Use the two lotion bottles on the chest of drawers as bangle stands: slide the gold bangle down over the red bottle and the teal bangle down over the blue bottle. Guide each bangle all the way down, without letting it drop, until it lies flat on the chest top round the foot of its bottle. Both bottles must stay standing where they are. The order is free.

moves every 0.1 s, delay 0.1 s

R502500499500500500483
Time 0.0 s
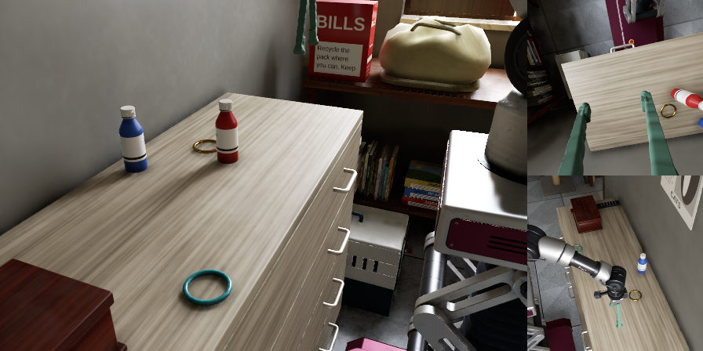C529 R525561522500600500462500408096e582457462

R498501498
R493504496500498501500
R484511492500496503500
R474517489500494505500
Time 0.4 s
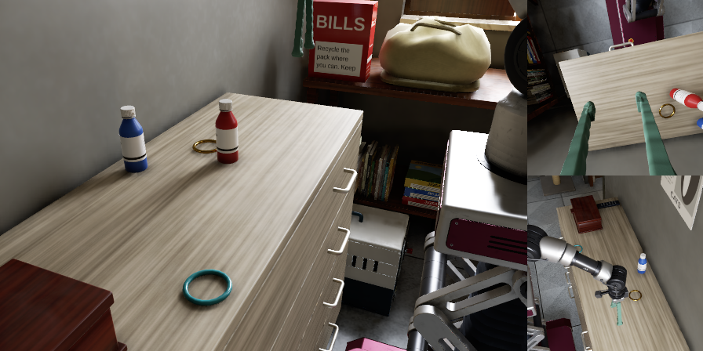C529 R522563521499600500464500407079e581458462

R464521488501491507500
R459523488501489508500
R458523487501488509500
R457523487501487510500
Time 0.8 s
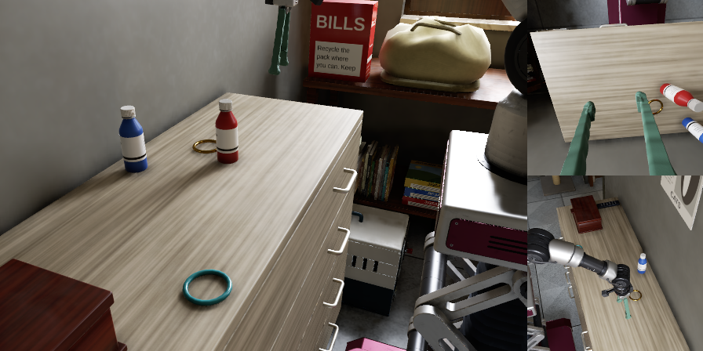C529 R505573515490599500477498403079e576462465

R456523487501486511500
R457524487501486511500
R460525484501486511500
R461526482501487511500
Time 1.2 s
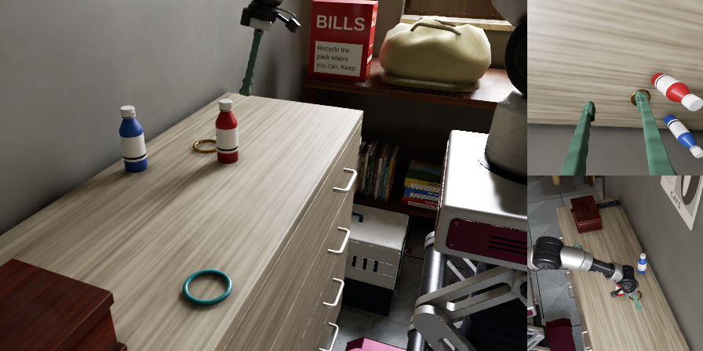C529 R486584510475597497499497400079e571471471

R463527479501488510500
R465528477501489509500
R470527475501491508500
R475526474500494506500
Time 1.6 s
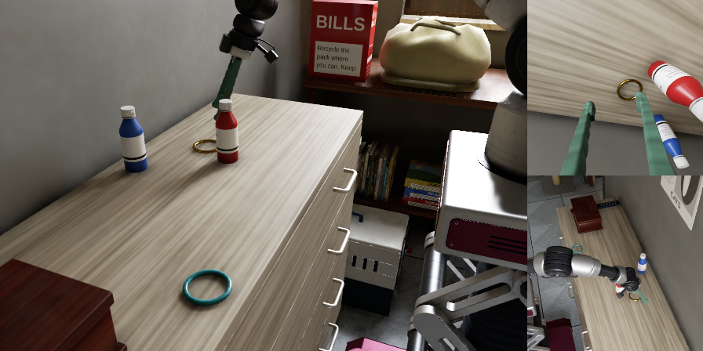C529 R469596500464593493517499401079e565482477

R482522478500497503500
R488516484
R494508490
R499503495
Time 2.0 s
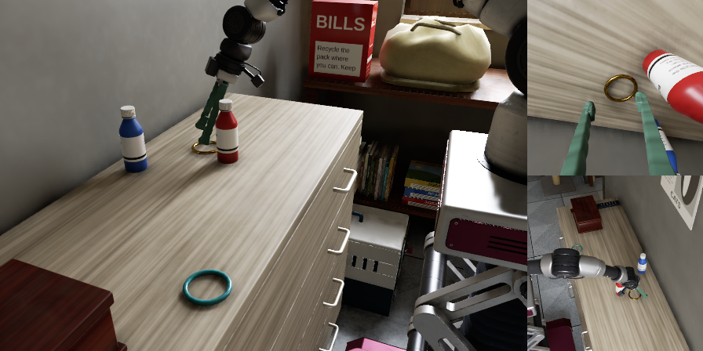C529 R461605492461592491521500402079e558489477

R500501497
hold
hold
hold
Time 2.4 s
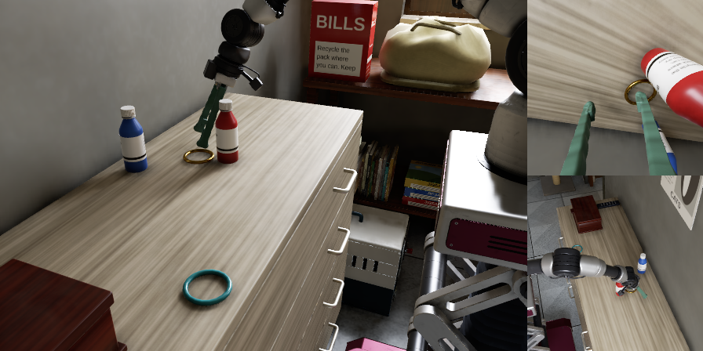C529 R461606491461591491521500402079e556489476

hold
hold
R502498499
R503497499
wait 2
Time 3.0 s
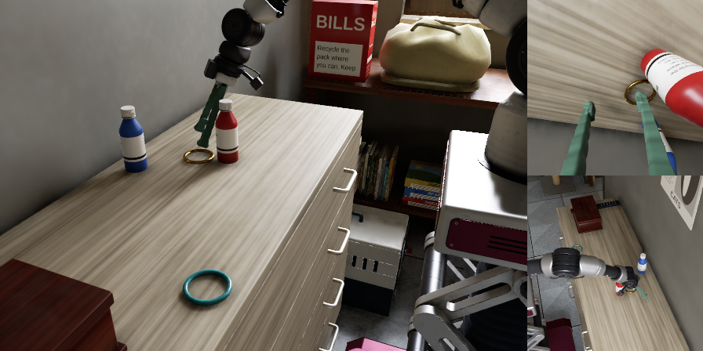C529 R461606491461591491521500402079e557489476

R501498499500500501505
R500492498
R499484497500502503500
R496471494500505506500
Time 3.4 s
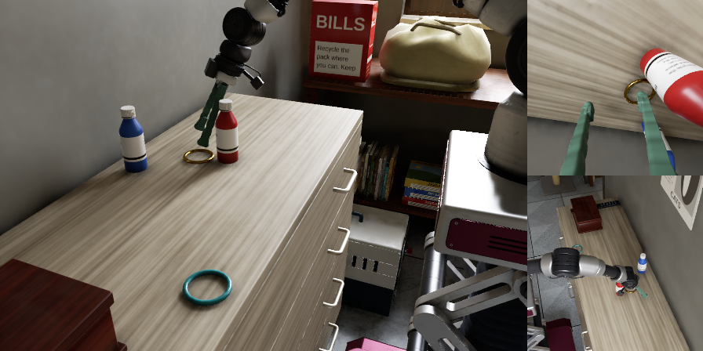C529 R461605491460591491521500402084e557488476

R495460492500508509500
R494454490501510511500
R494456487500512513500
R497469482500512513500
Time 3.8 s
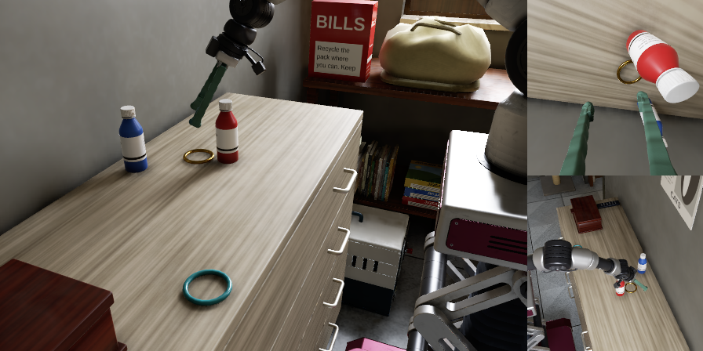C529 R458589488448585497510503400084e563476471

R502489479500512513500
R507515482500512514500
R511536488500511513500
R512545494500510511500
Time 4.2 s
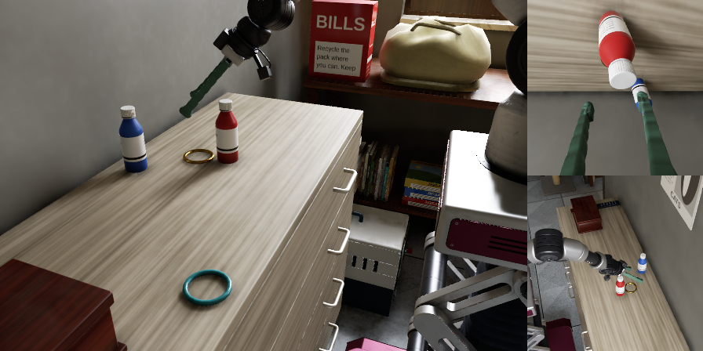C529 R458584480432573508490503401084e565469466

R511542496500508509500
R509532496500504505500
R507522497
R504512499
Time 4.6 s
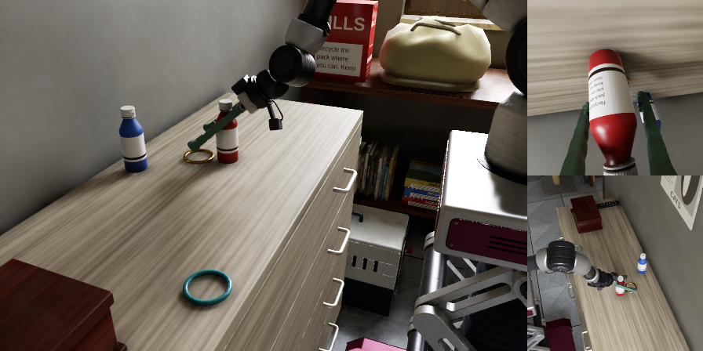C529 R463602478425564516479500402084e559482473

R502505499
hold
hold
hold
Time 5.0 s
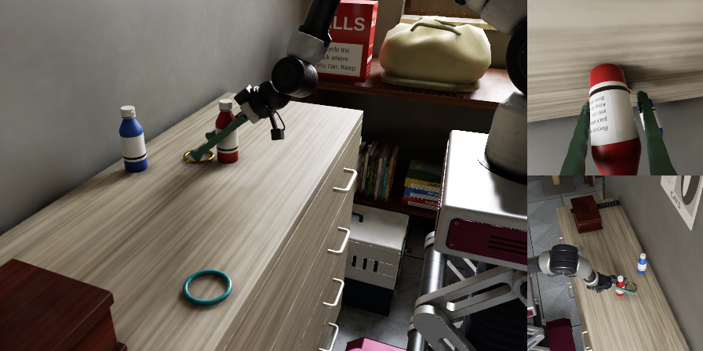C529 R464606477425564516479500402084e558485475

R502492500500500500512
R503485500
R504478500499501495500
R504475499498500488500
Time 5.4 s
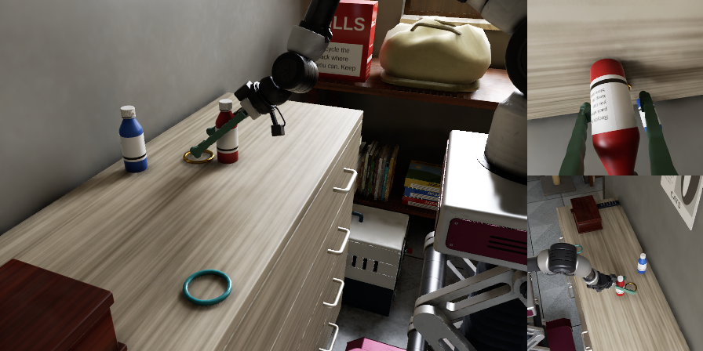C529 R464603477425564516479500402096e559483474

R502478498497500484500
R501486499496500483500
R500492500496500483500
R500496500496499482500
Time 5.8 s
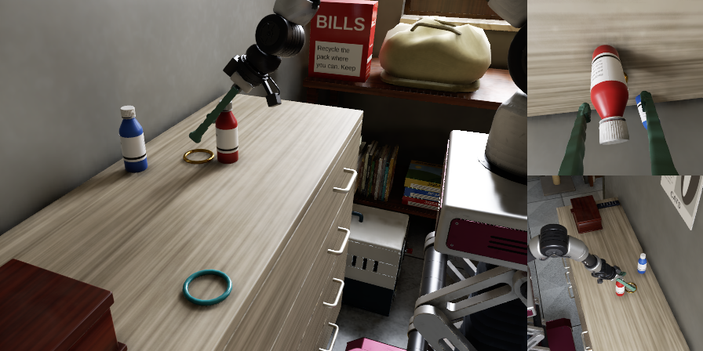C529 R464595477440579513479500402096e558469460

R501499499497498482500
R502501499497496483500
R502503499497494483500
R503503499498492484500
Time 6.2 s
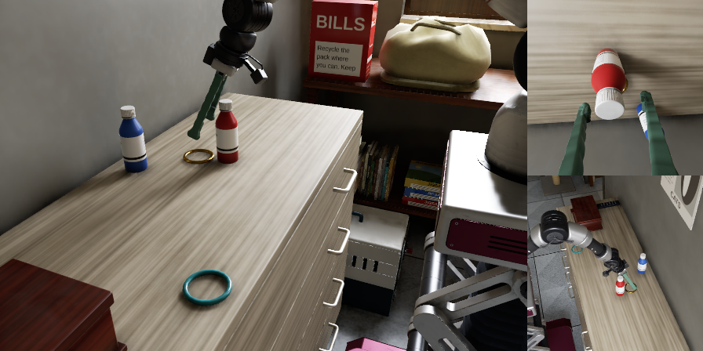C529 R464594477462592507483500401096e548468447

R502503499499491485500
R503504499499491485500
R503505500500490485500
R502505500500489485500
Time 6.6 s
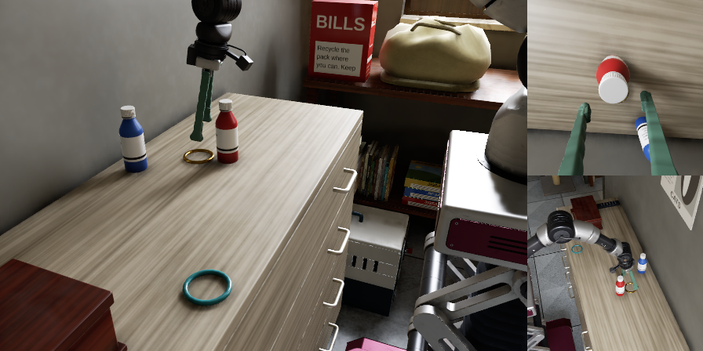C529 R464596477485599501496500400096e540475445

R502505500501490486500
R502505500502489487500
R502505499502489487500
R503506500502489487500
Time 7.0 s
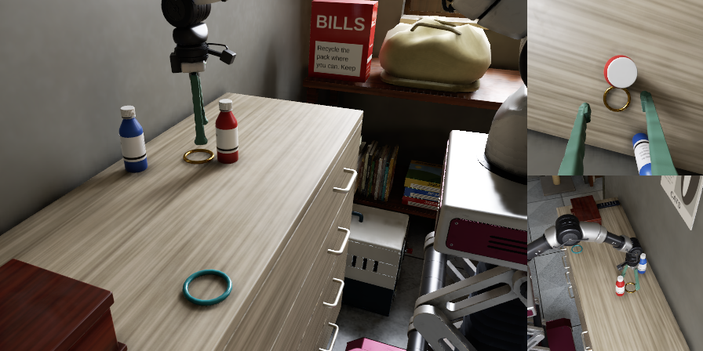C529 R464598477507600502513501401096e531485444

R503507500503488487500
R503508500504488487500
R503508499504489488500
R504509499504490489500
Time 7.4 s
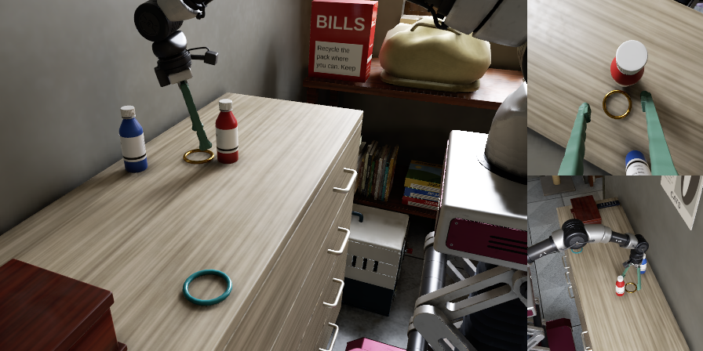C529 R464601478526596508530500405096e523498440

R504508500504493492500
R504507499503495495500
R504505499
R504503500
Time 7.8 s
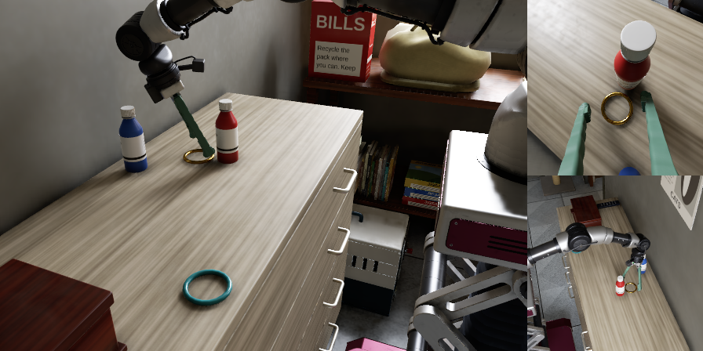C529 R464605478536592517541500409096e518509437

R504501500500500500500
hold
hold
hold
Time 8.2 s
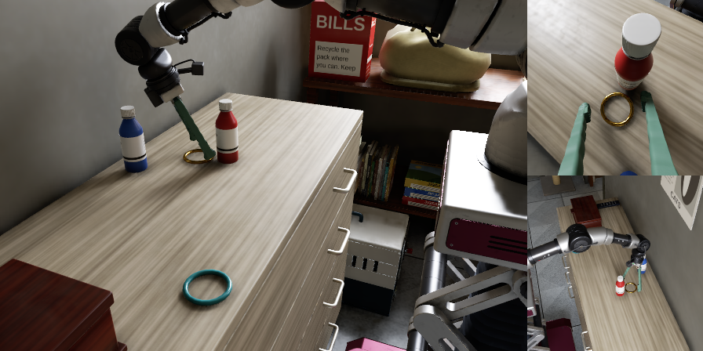C529 R465606478537591517541500409096e518510437

R503500499501500500488
R503502499
R503503498500500500500
R503504499
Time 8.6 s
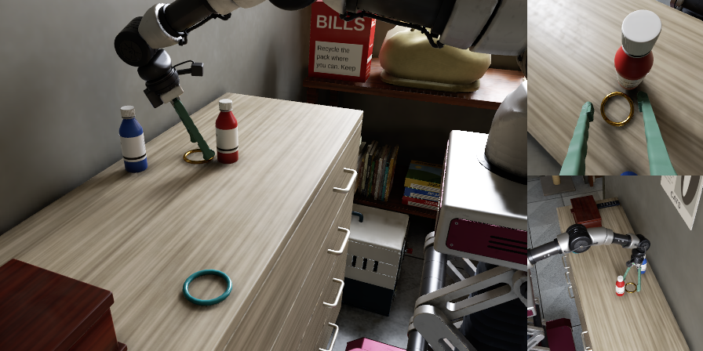C529 R464607478537591517541500409084e518511437

R503504499
R503505498
R503504498
R504503499
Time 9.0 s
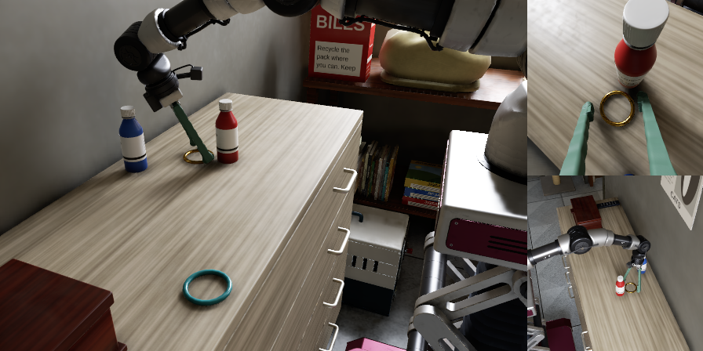C529 R464609478537591517541500409084e517513437

R505503499
R505503499
R504502498
R504499498
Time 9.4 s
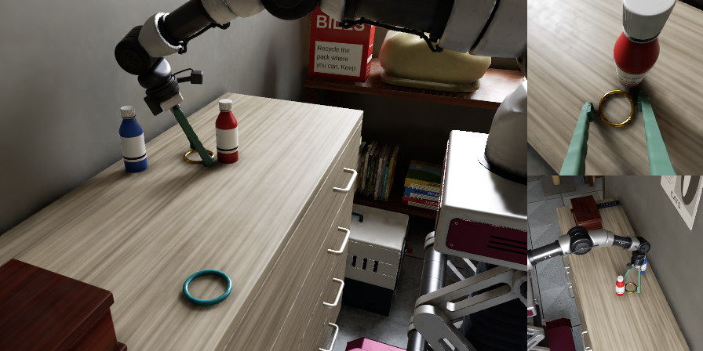C529 R464611478537591517541500409084e517514437

hold
hold
hold
R504499499
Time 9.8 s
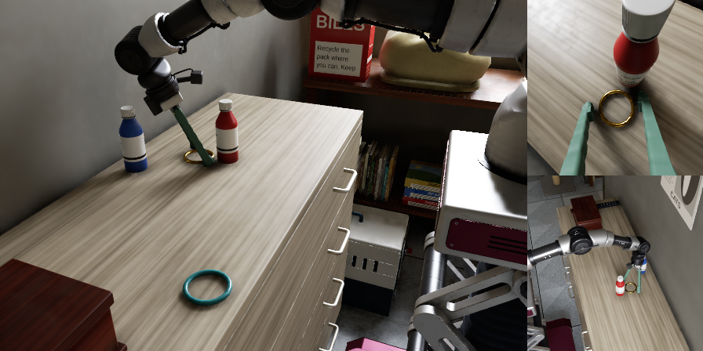C529 R464611478537591517541500409084e517514437

hold
R504499499500500500481
hold
hold
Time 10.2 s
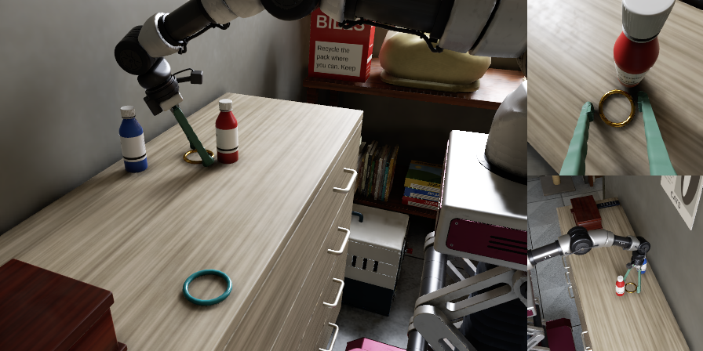C529 R464611478537591517541500409084e517515437

hold
R505500498
hold
R505499498500500500493
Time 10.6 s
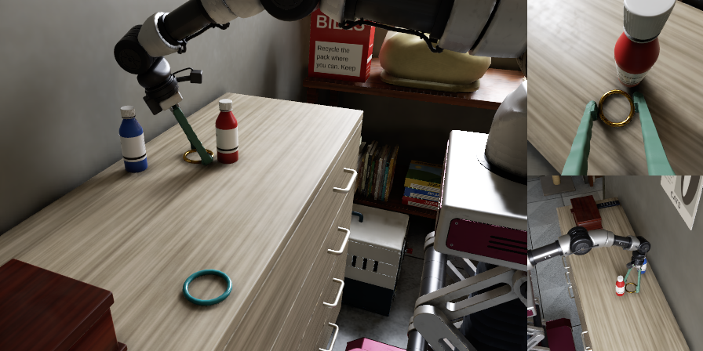C529 R464611478537591517541500409070e517515437

R504495496500500500504
R503487494
R502477492
R501468490
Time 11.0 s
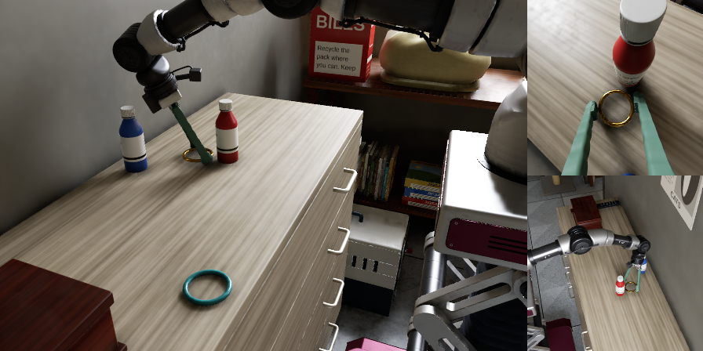C529 R463608477538591517541500409070e517513437

R502459488
R503454489
R506451493
R510453498499499499500
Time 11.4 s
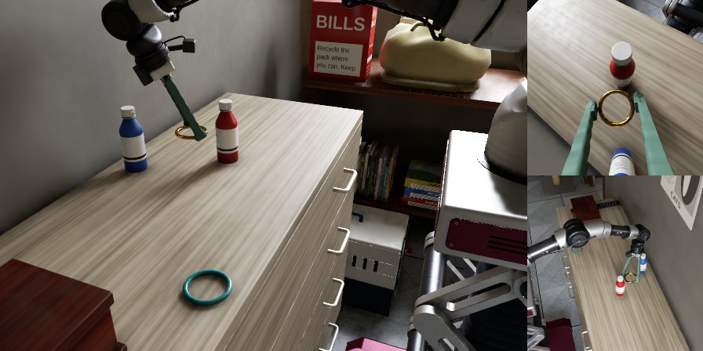C529 R461591473536592517541501409070e519503434

R518456504
R527463508
R536479506
R537495502
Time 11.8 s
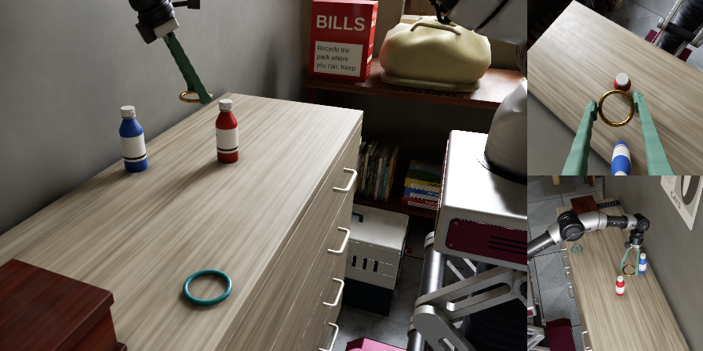C529 R467572475537591517542500409070e525489433

R530503499
R520504498
R512503498
hold
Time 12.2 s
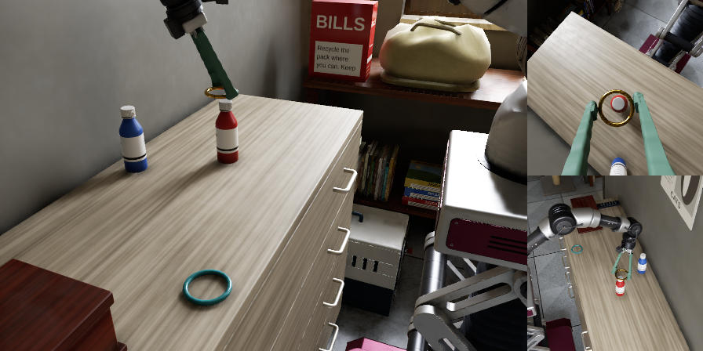C529 R479572475537591517542500409070e533476433

R503499499
R502499499500500501500
hold
hold
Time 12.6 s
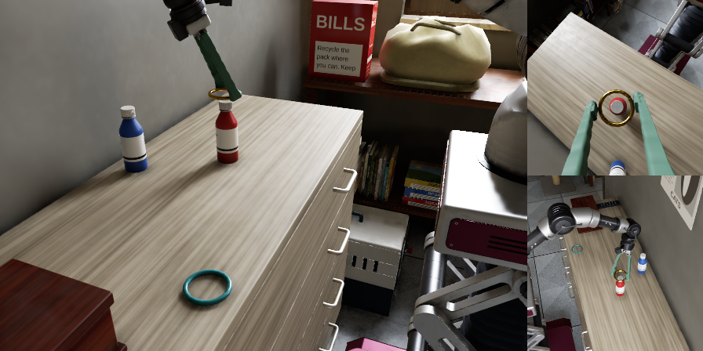C529 R481573475537591517542500409070e533476432

R502504499
R503510499
R503518499
R502524499
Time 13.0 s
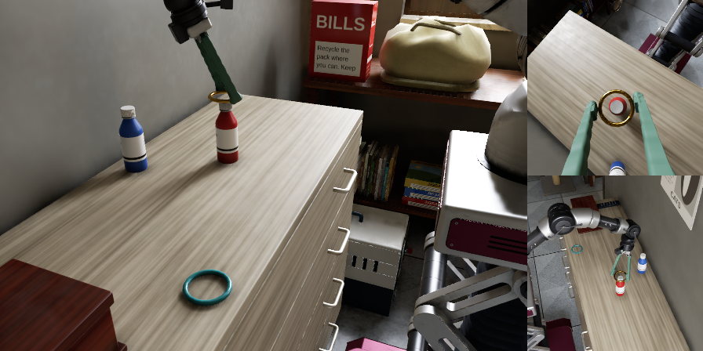C529 R481575475537592517542500409070e533476433

R502530499
R502532499
R502533499
R502532500
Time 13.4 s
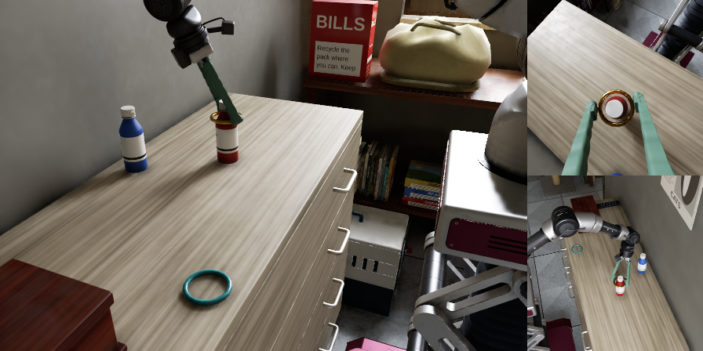C529 R481588475537591517542500409070e530482434

R502531500
R502529499
R502524499
R502520499
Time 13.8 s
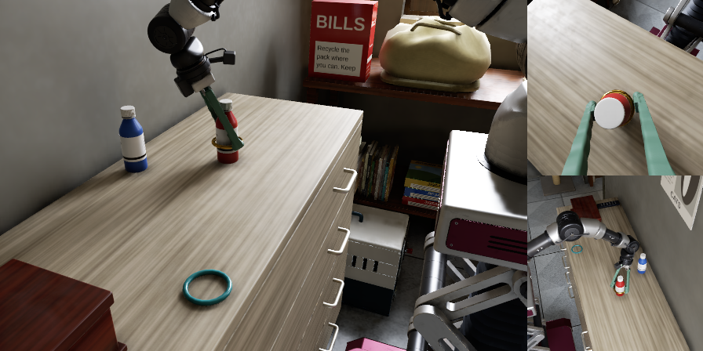C529 R481602475537591517542500409070e526489435

R501516499
R501512500
R502508500
R502505499
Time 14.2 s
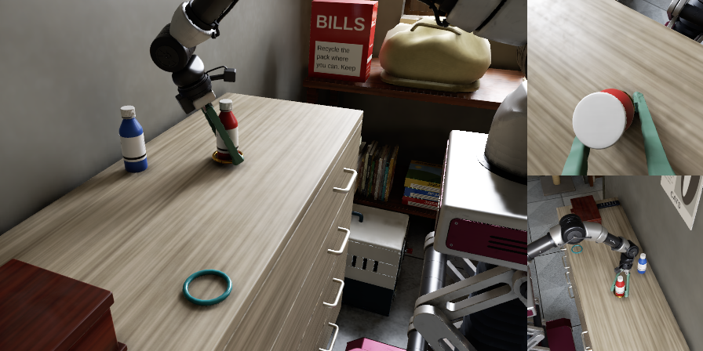C529 R481610475537592517542500409070e523494436

hold
hold
R502499499
hold
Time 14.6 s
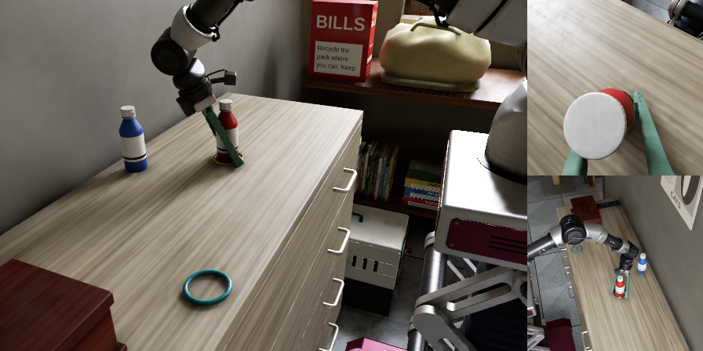C529 R481611475536592517542500409070e523494436

hold
hold
R502499499500500500514
hold
hold
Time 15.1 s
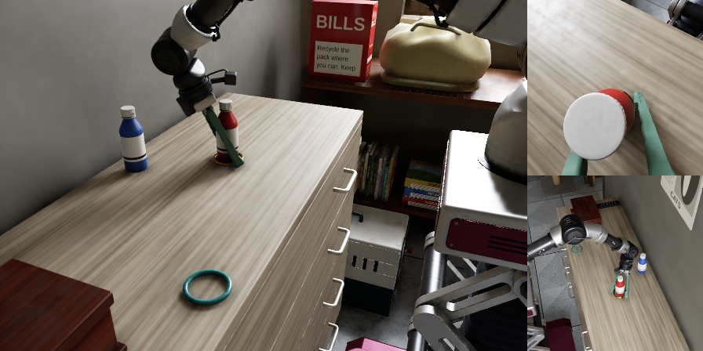C529 R481611475536592517542500409076e523494436

hold
R499498499
R494495496
R487490490
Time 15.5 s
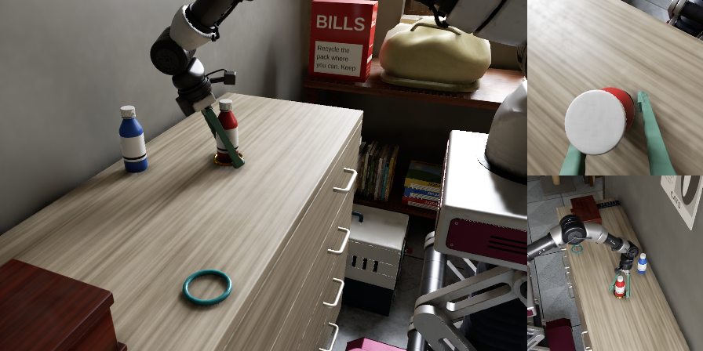C529 R480610475536592517542500409084e523494436

R479481482
R473475473500501501500
R474473464500503504500
R480475457499504508500
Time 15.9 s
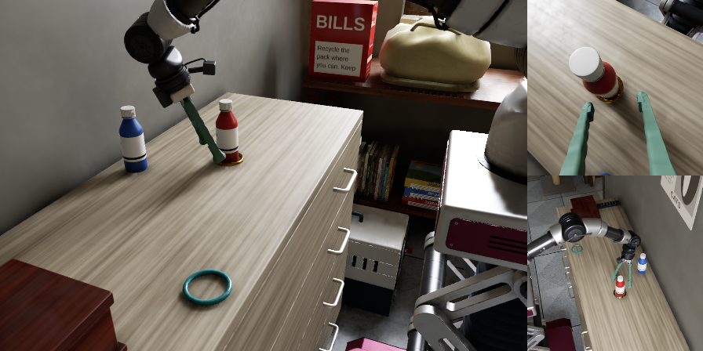C529 R470602466535592516541500409084e521495432

R487477452498506512500
R493481449498508515500
R498486449498509516500
R502490450498509517500
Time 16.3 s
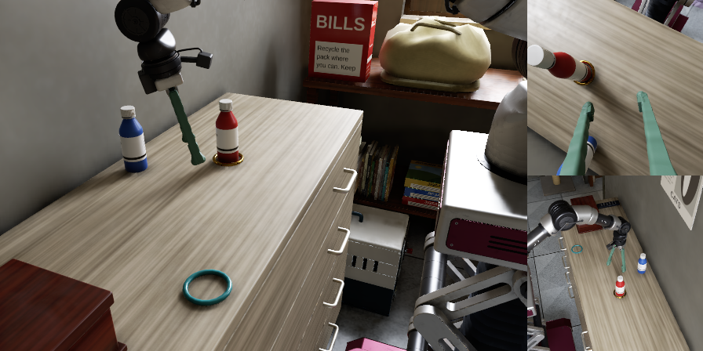C529 R464593444519598511531505405084e526482422

R506493452497509516500
R509495453497509516500
R510498455497509516500
R511500455497509516500
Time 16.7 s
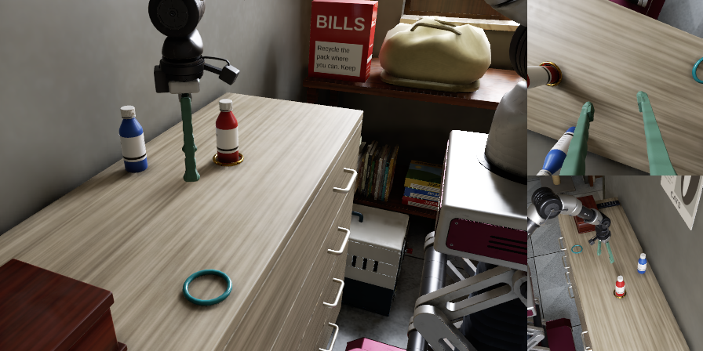C529 R467591424495600507516508402084e537466413

R512502455497509516500
R513504454498509516500
R513507452498509516500
R513510450498509516500
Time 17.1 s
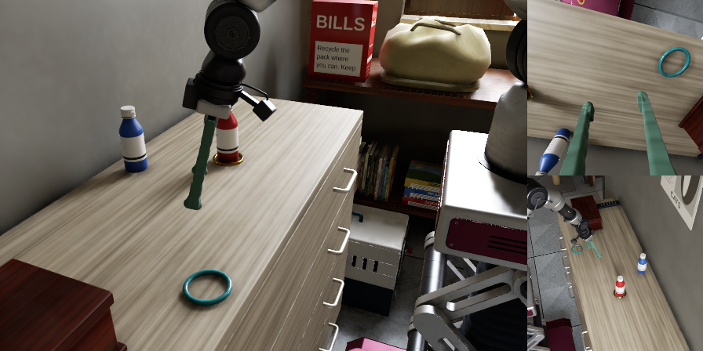C529 R472593404472596505500505400084e545458399

R513514448498508515500
R512517449498506513500
R509520452499504509500
R506520458500503505500
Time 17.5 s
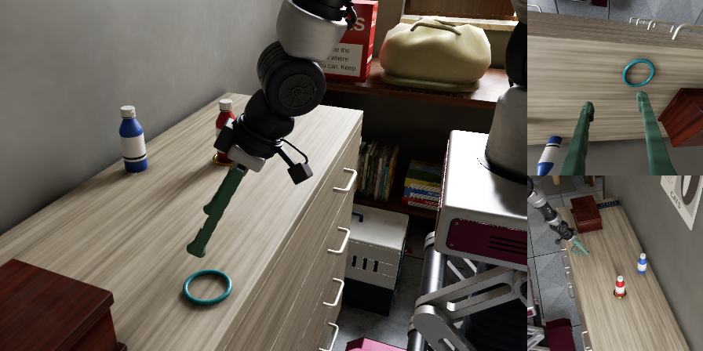C529 R477599383453588506488501401084e549460374

R503516469500501502500
R501512479
R501507490
R501503495
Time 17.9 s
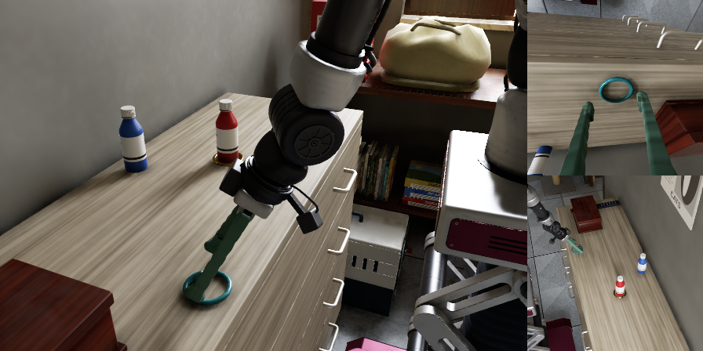C529 R477606371451587507486500401084e549468358

hold
hold
hold
R502500499
R502501498
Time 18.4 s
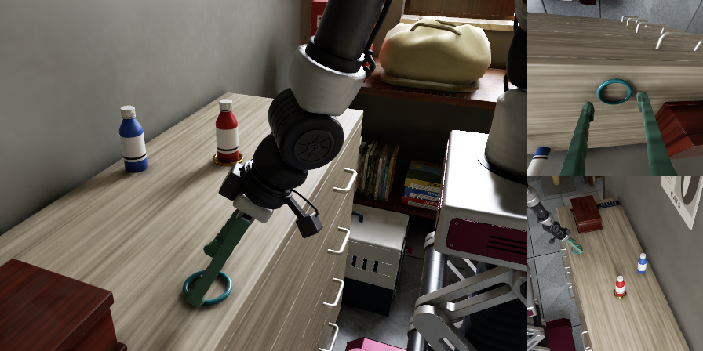C529 R477607370451587507487500401084e549469358

R502503498
R502504497
R502503497
R502503497
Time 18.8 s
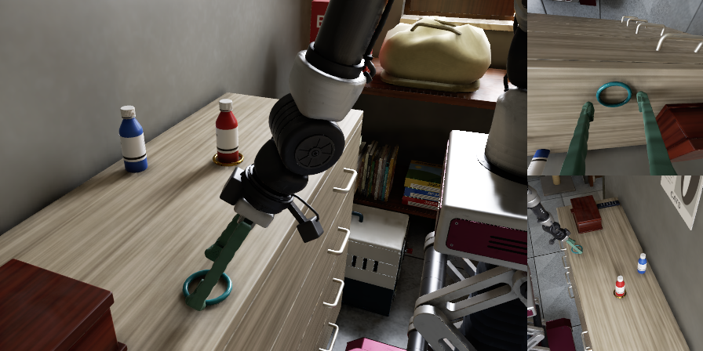C529 R478608370451587507487500401084e548470357

R502503498
R501504498
R501505499
R501505500
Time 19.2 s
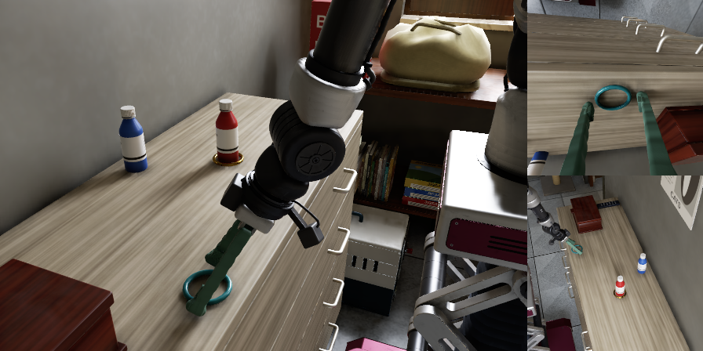C529 R478610369451587507487500401084e548471356

R502504500
R501499500
hold
hold
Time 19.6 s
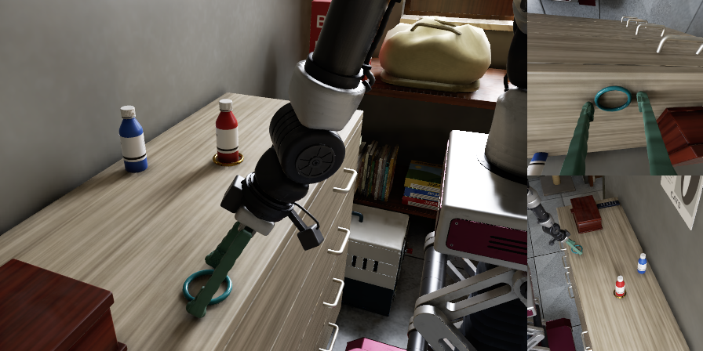C529 R478610369451587507487500401084e547472356

hold
hold
hold
R502499499500500500481
hold
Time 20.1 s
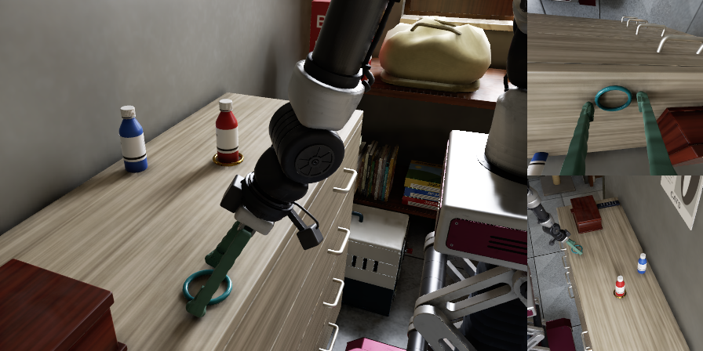C529 R478611369451587507487500401084e547472356

hold
hold
hold
R501500499500500500493
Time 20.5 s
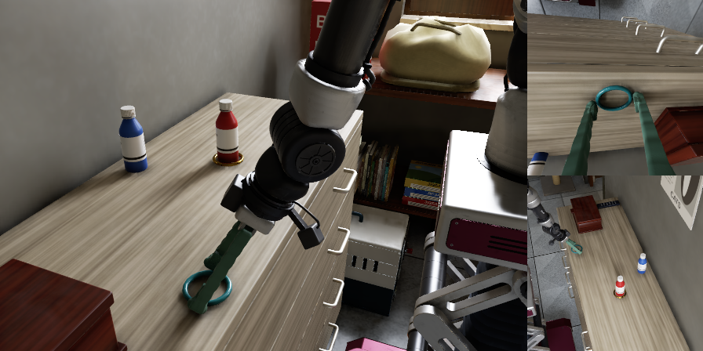C529 R478610369451587507487500401070e547472356

R501498500
R500494502500500500504
R497487507
R493479513
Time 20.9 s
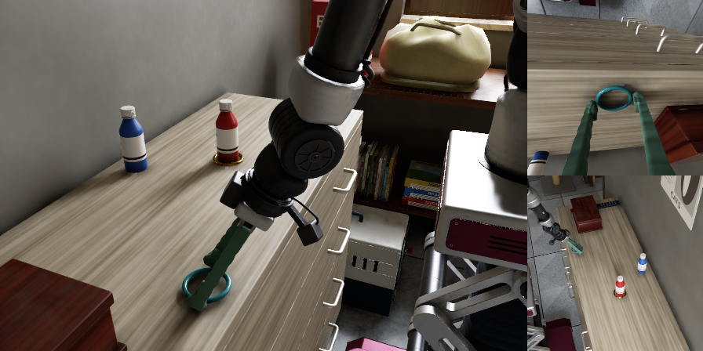C529 R477609370451587507487500401070e547471357

R489474521
R485471529
R483471535
R481472538
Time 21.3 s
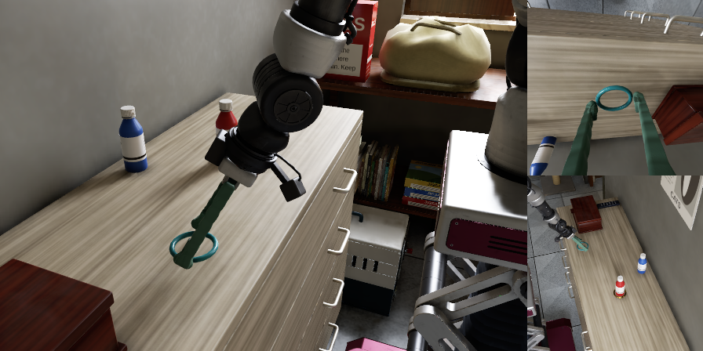C529 R471598381451587506487500401070e549463368

R480475538
R480476540
R479478541500500501500
R479479541
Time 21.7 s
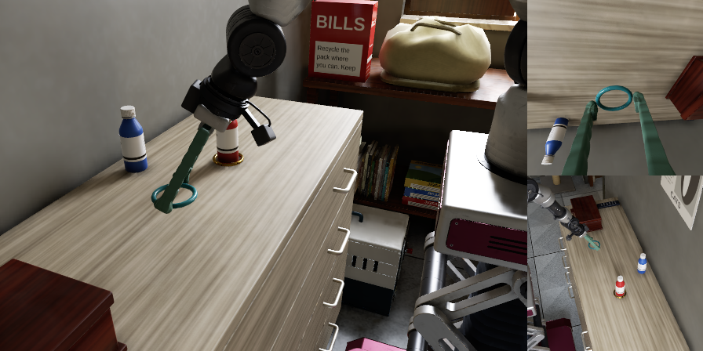C529 R462587399451587507487500401070e548457386

R479480541
R479482542
R479483543
R479485543
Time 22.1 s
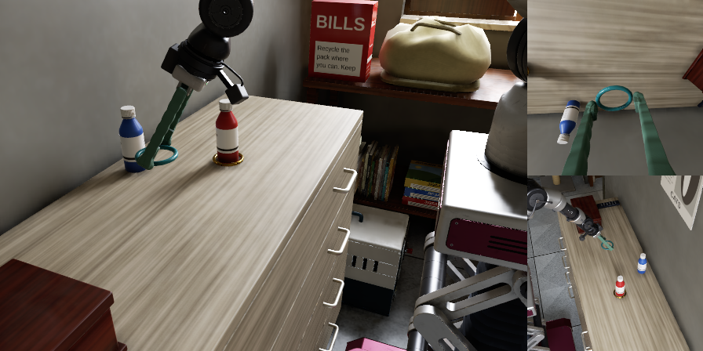C529 R452579418451587507486500401070e548456403

R478486543
R478488544500500501500
R478489544
R478491544
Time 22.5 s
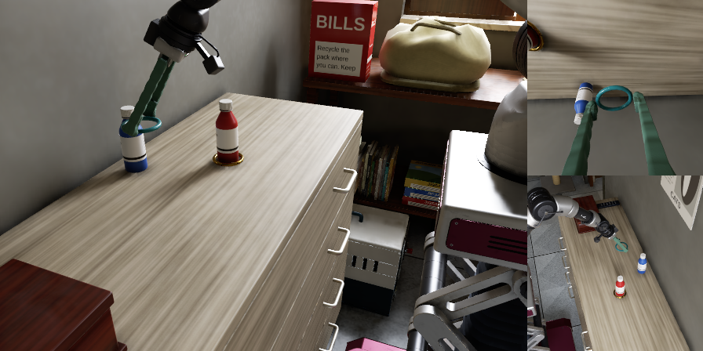C529 R442574437451587506487500401070e546458419

R479494544
R480497542
R483499535
R488500525
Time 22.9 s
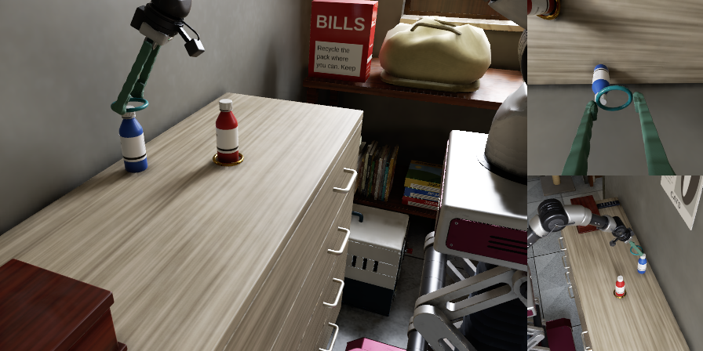C529 R432572456451587506487500401070e542466433

R493501515
R497500507
R500500503
hold
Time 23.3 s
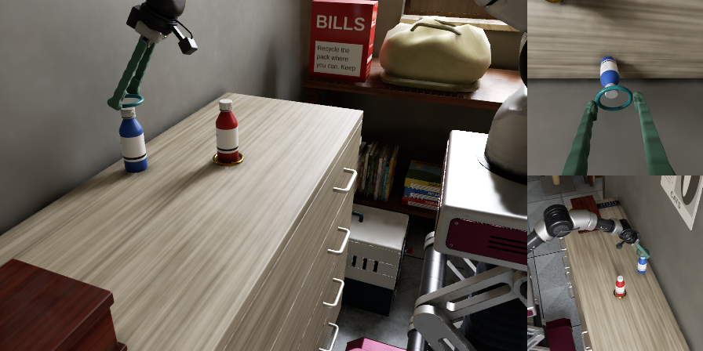C529 R428572462450586506487500401070e540471438

hold
hold
R501503499
R502508500
R502517501
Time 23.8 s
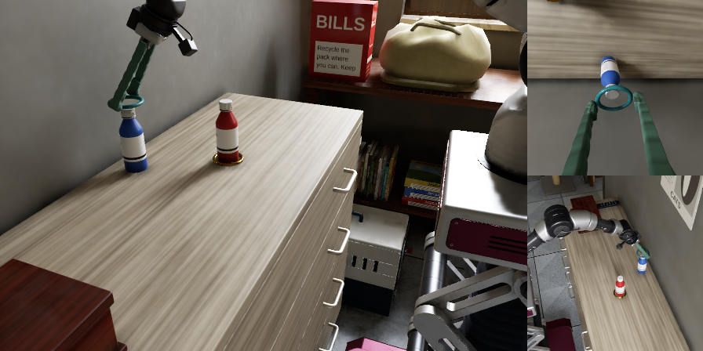C529 R428574463450586506487500401070e540471439

R502525501
R502530501
R502532500
R502532499
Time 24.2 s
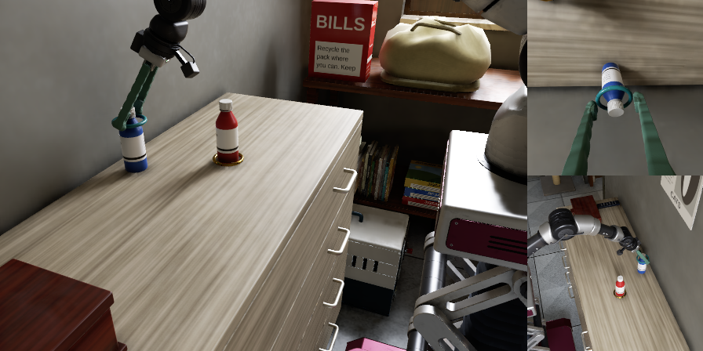C529 R428585463450586506487500401070e536476440

R502533499
R501531499
R501528499
R502524499
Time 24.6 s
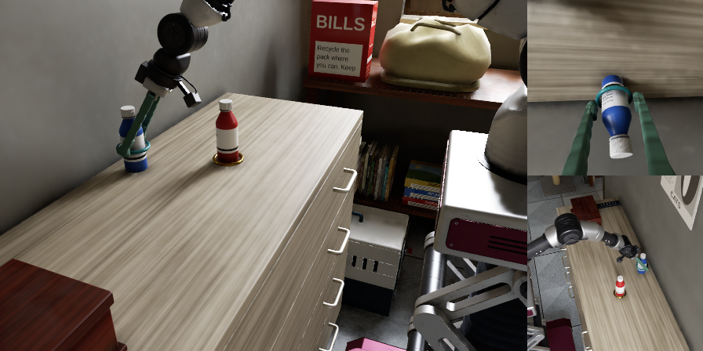C529 R428600463450587506487500401070e532484442

R502520499
R502516499
R502512499
R502507500
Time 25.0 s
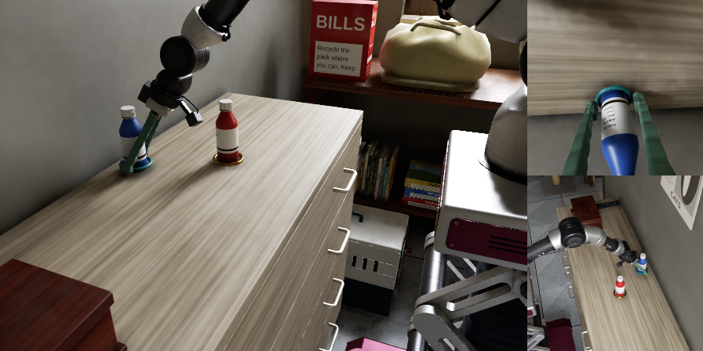C529 R428609463450586506487500401070e529490443

R502504500
R501501499
R501500499
hold
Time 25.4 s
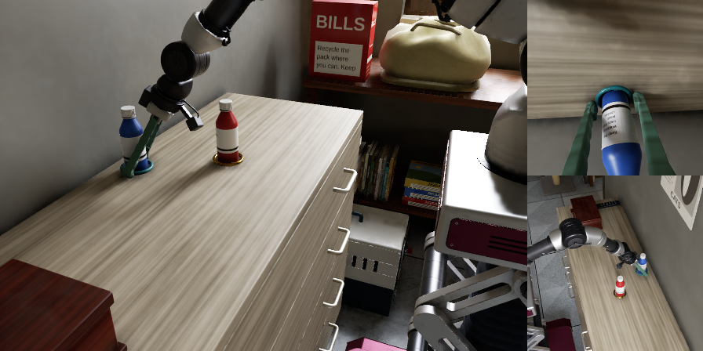C529 R428610463450586507487500401070e528492443

hold
R501500499500500500526
hold
hold
hold
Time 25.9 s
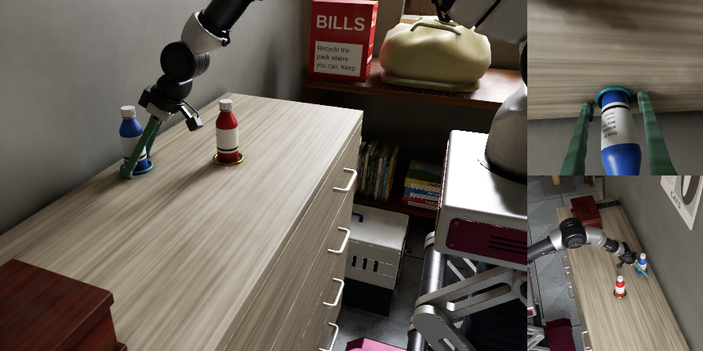C529 R428611463450587507487500401096e528492443

hold
hold
R503495499
R507490498
R514480497
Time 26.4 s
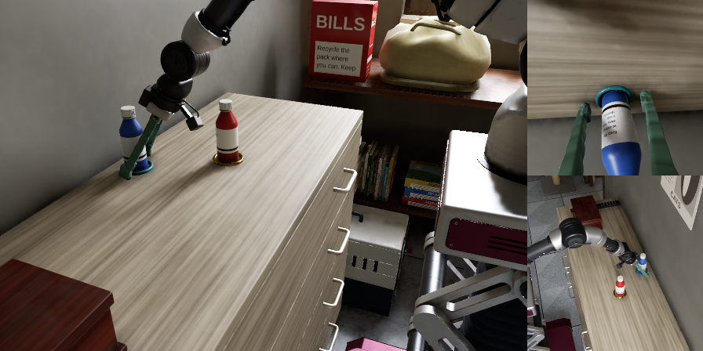C529 R429610463450586507487500401096e528491443

R521470497
R527462496
R531458495
R533456494
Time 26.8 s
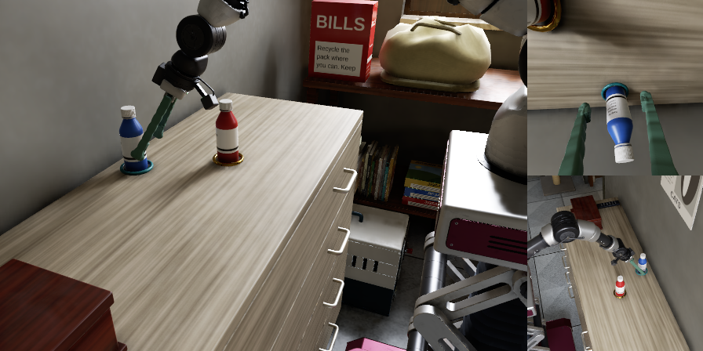C529 R438596462450586507486500401096e535479442

R535457494
R533461495
R529465495
R523473496
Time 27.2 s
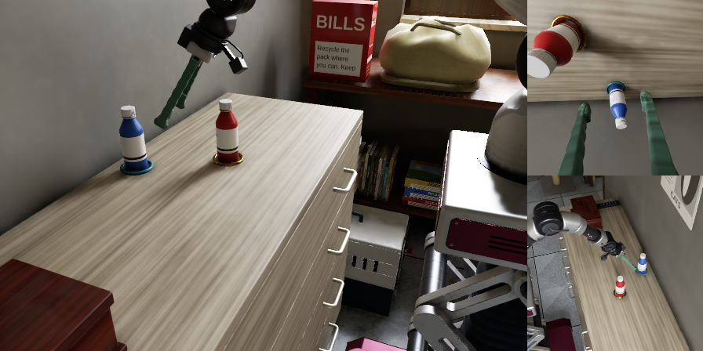C529 R452579460450586507486500401096e550462439

R516482497
R509490499
R504496499
hold
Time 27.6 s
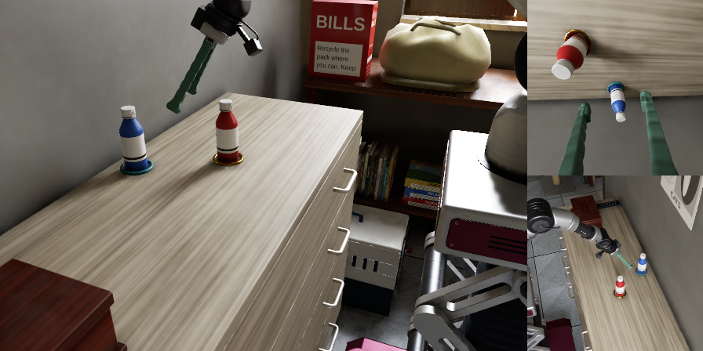C529 R458572459450586507486500401096e559455438

hold
hold
hold
hold
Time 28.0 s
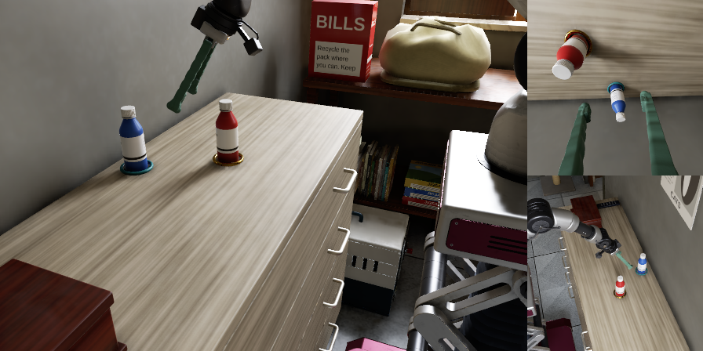C529 R458572459450587507486500401096e559455438

hold
hold
hold
hold
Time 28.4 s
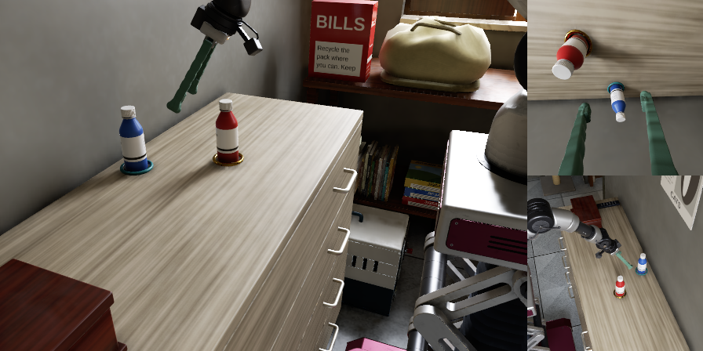C529 R458572459450587507486500401096e559455438

done
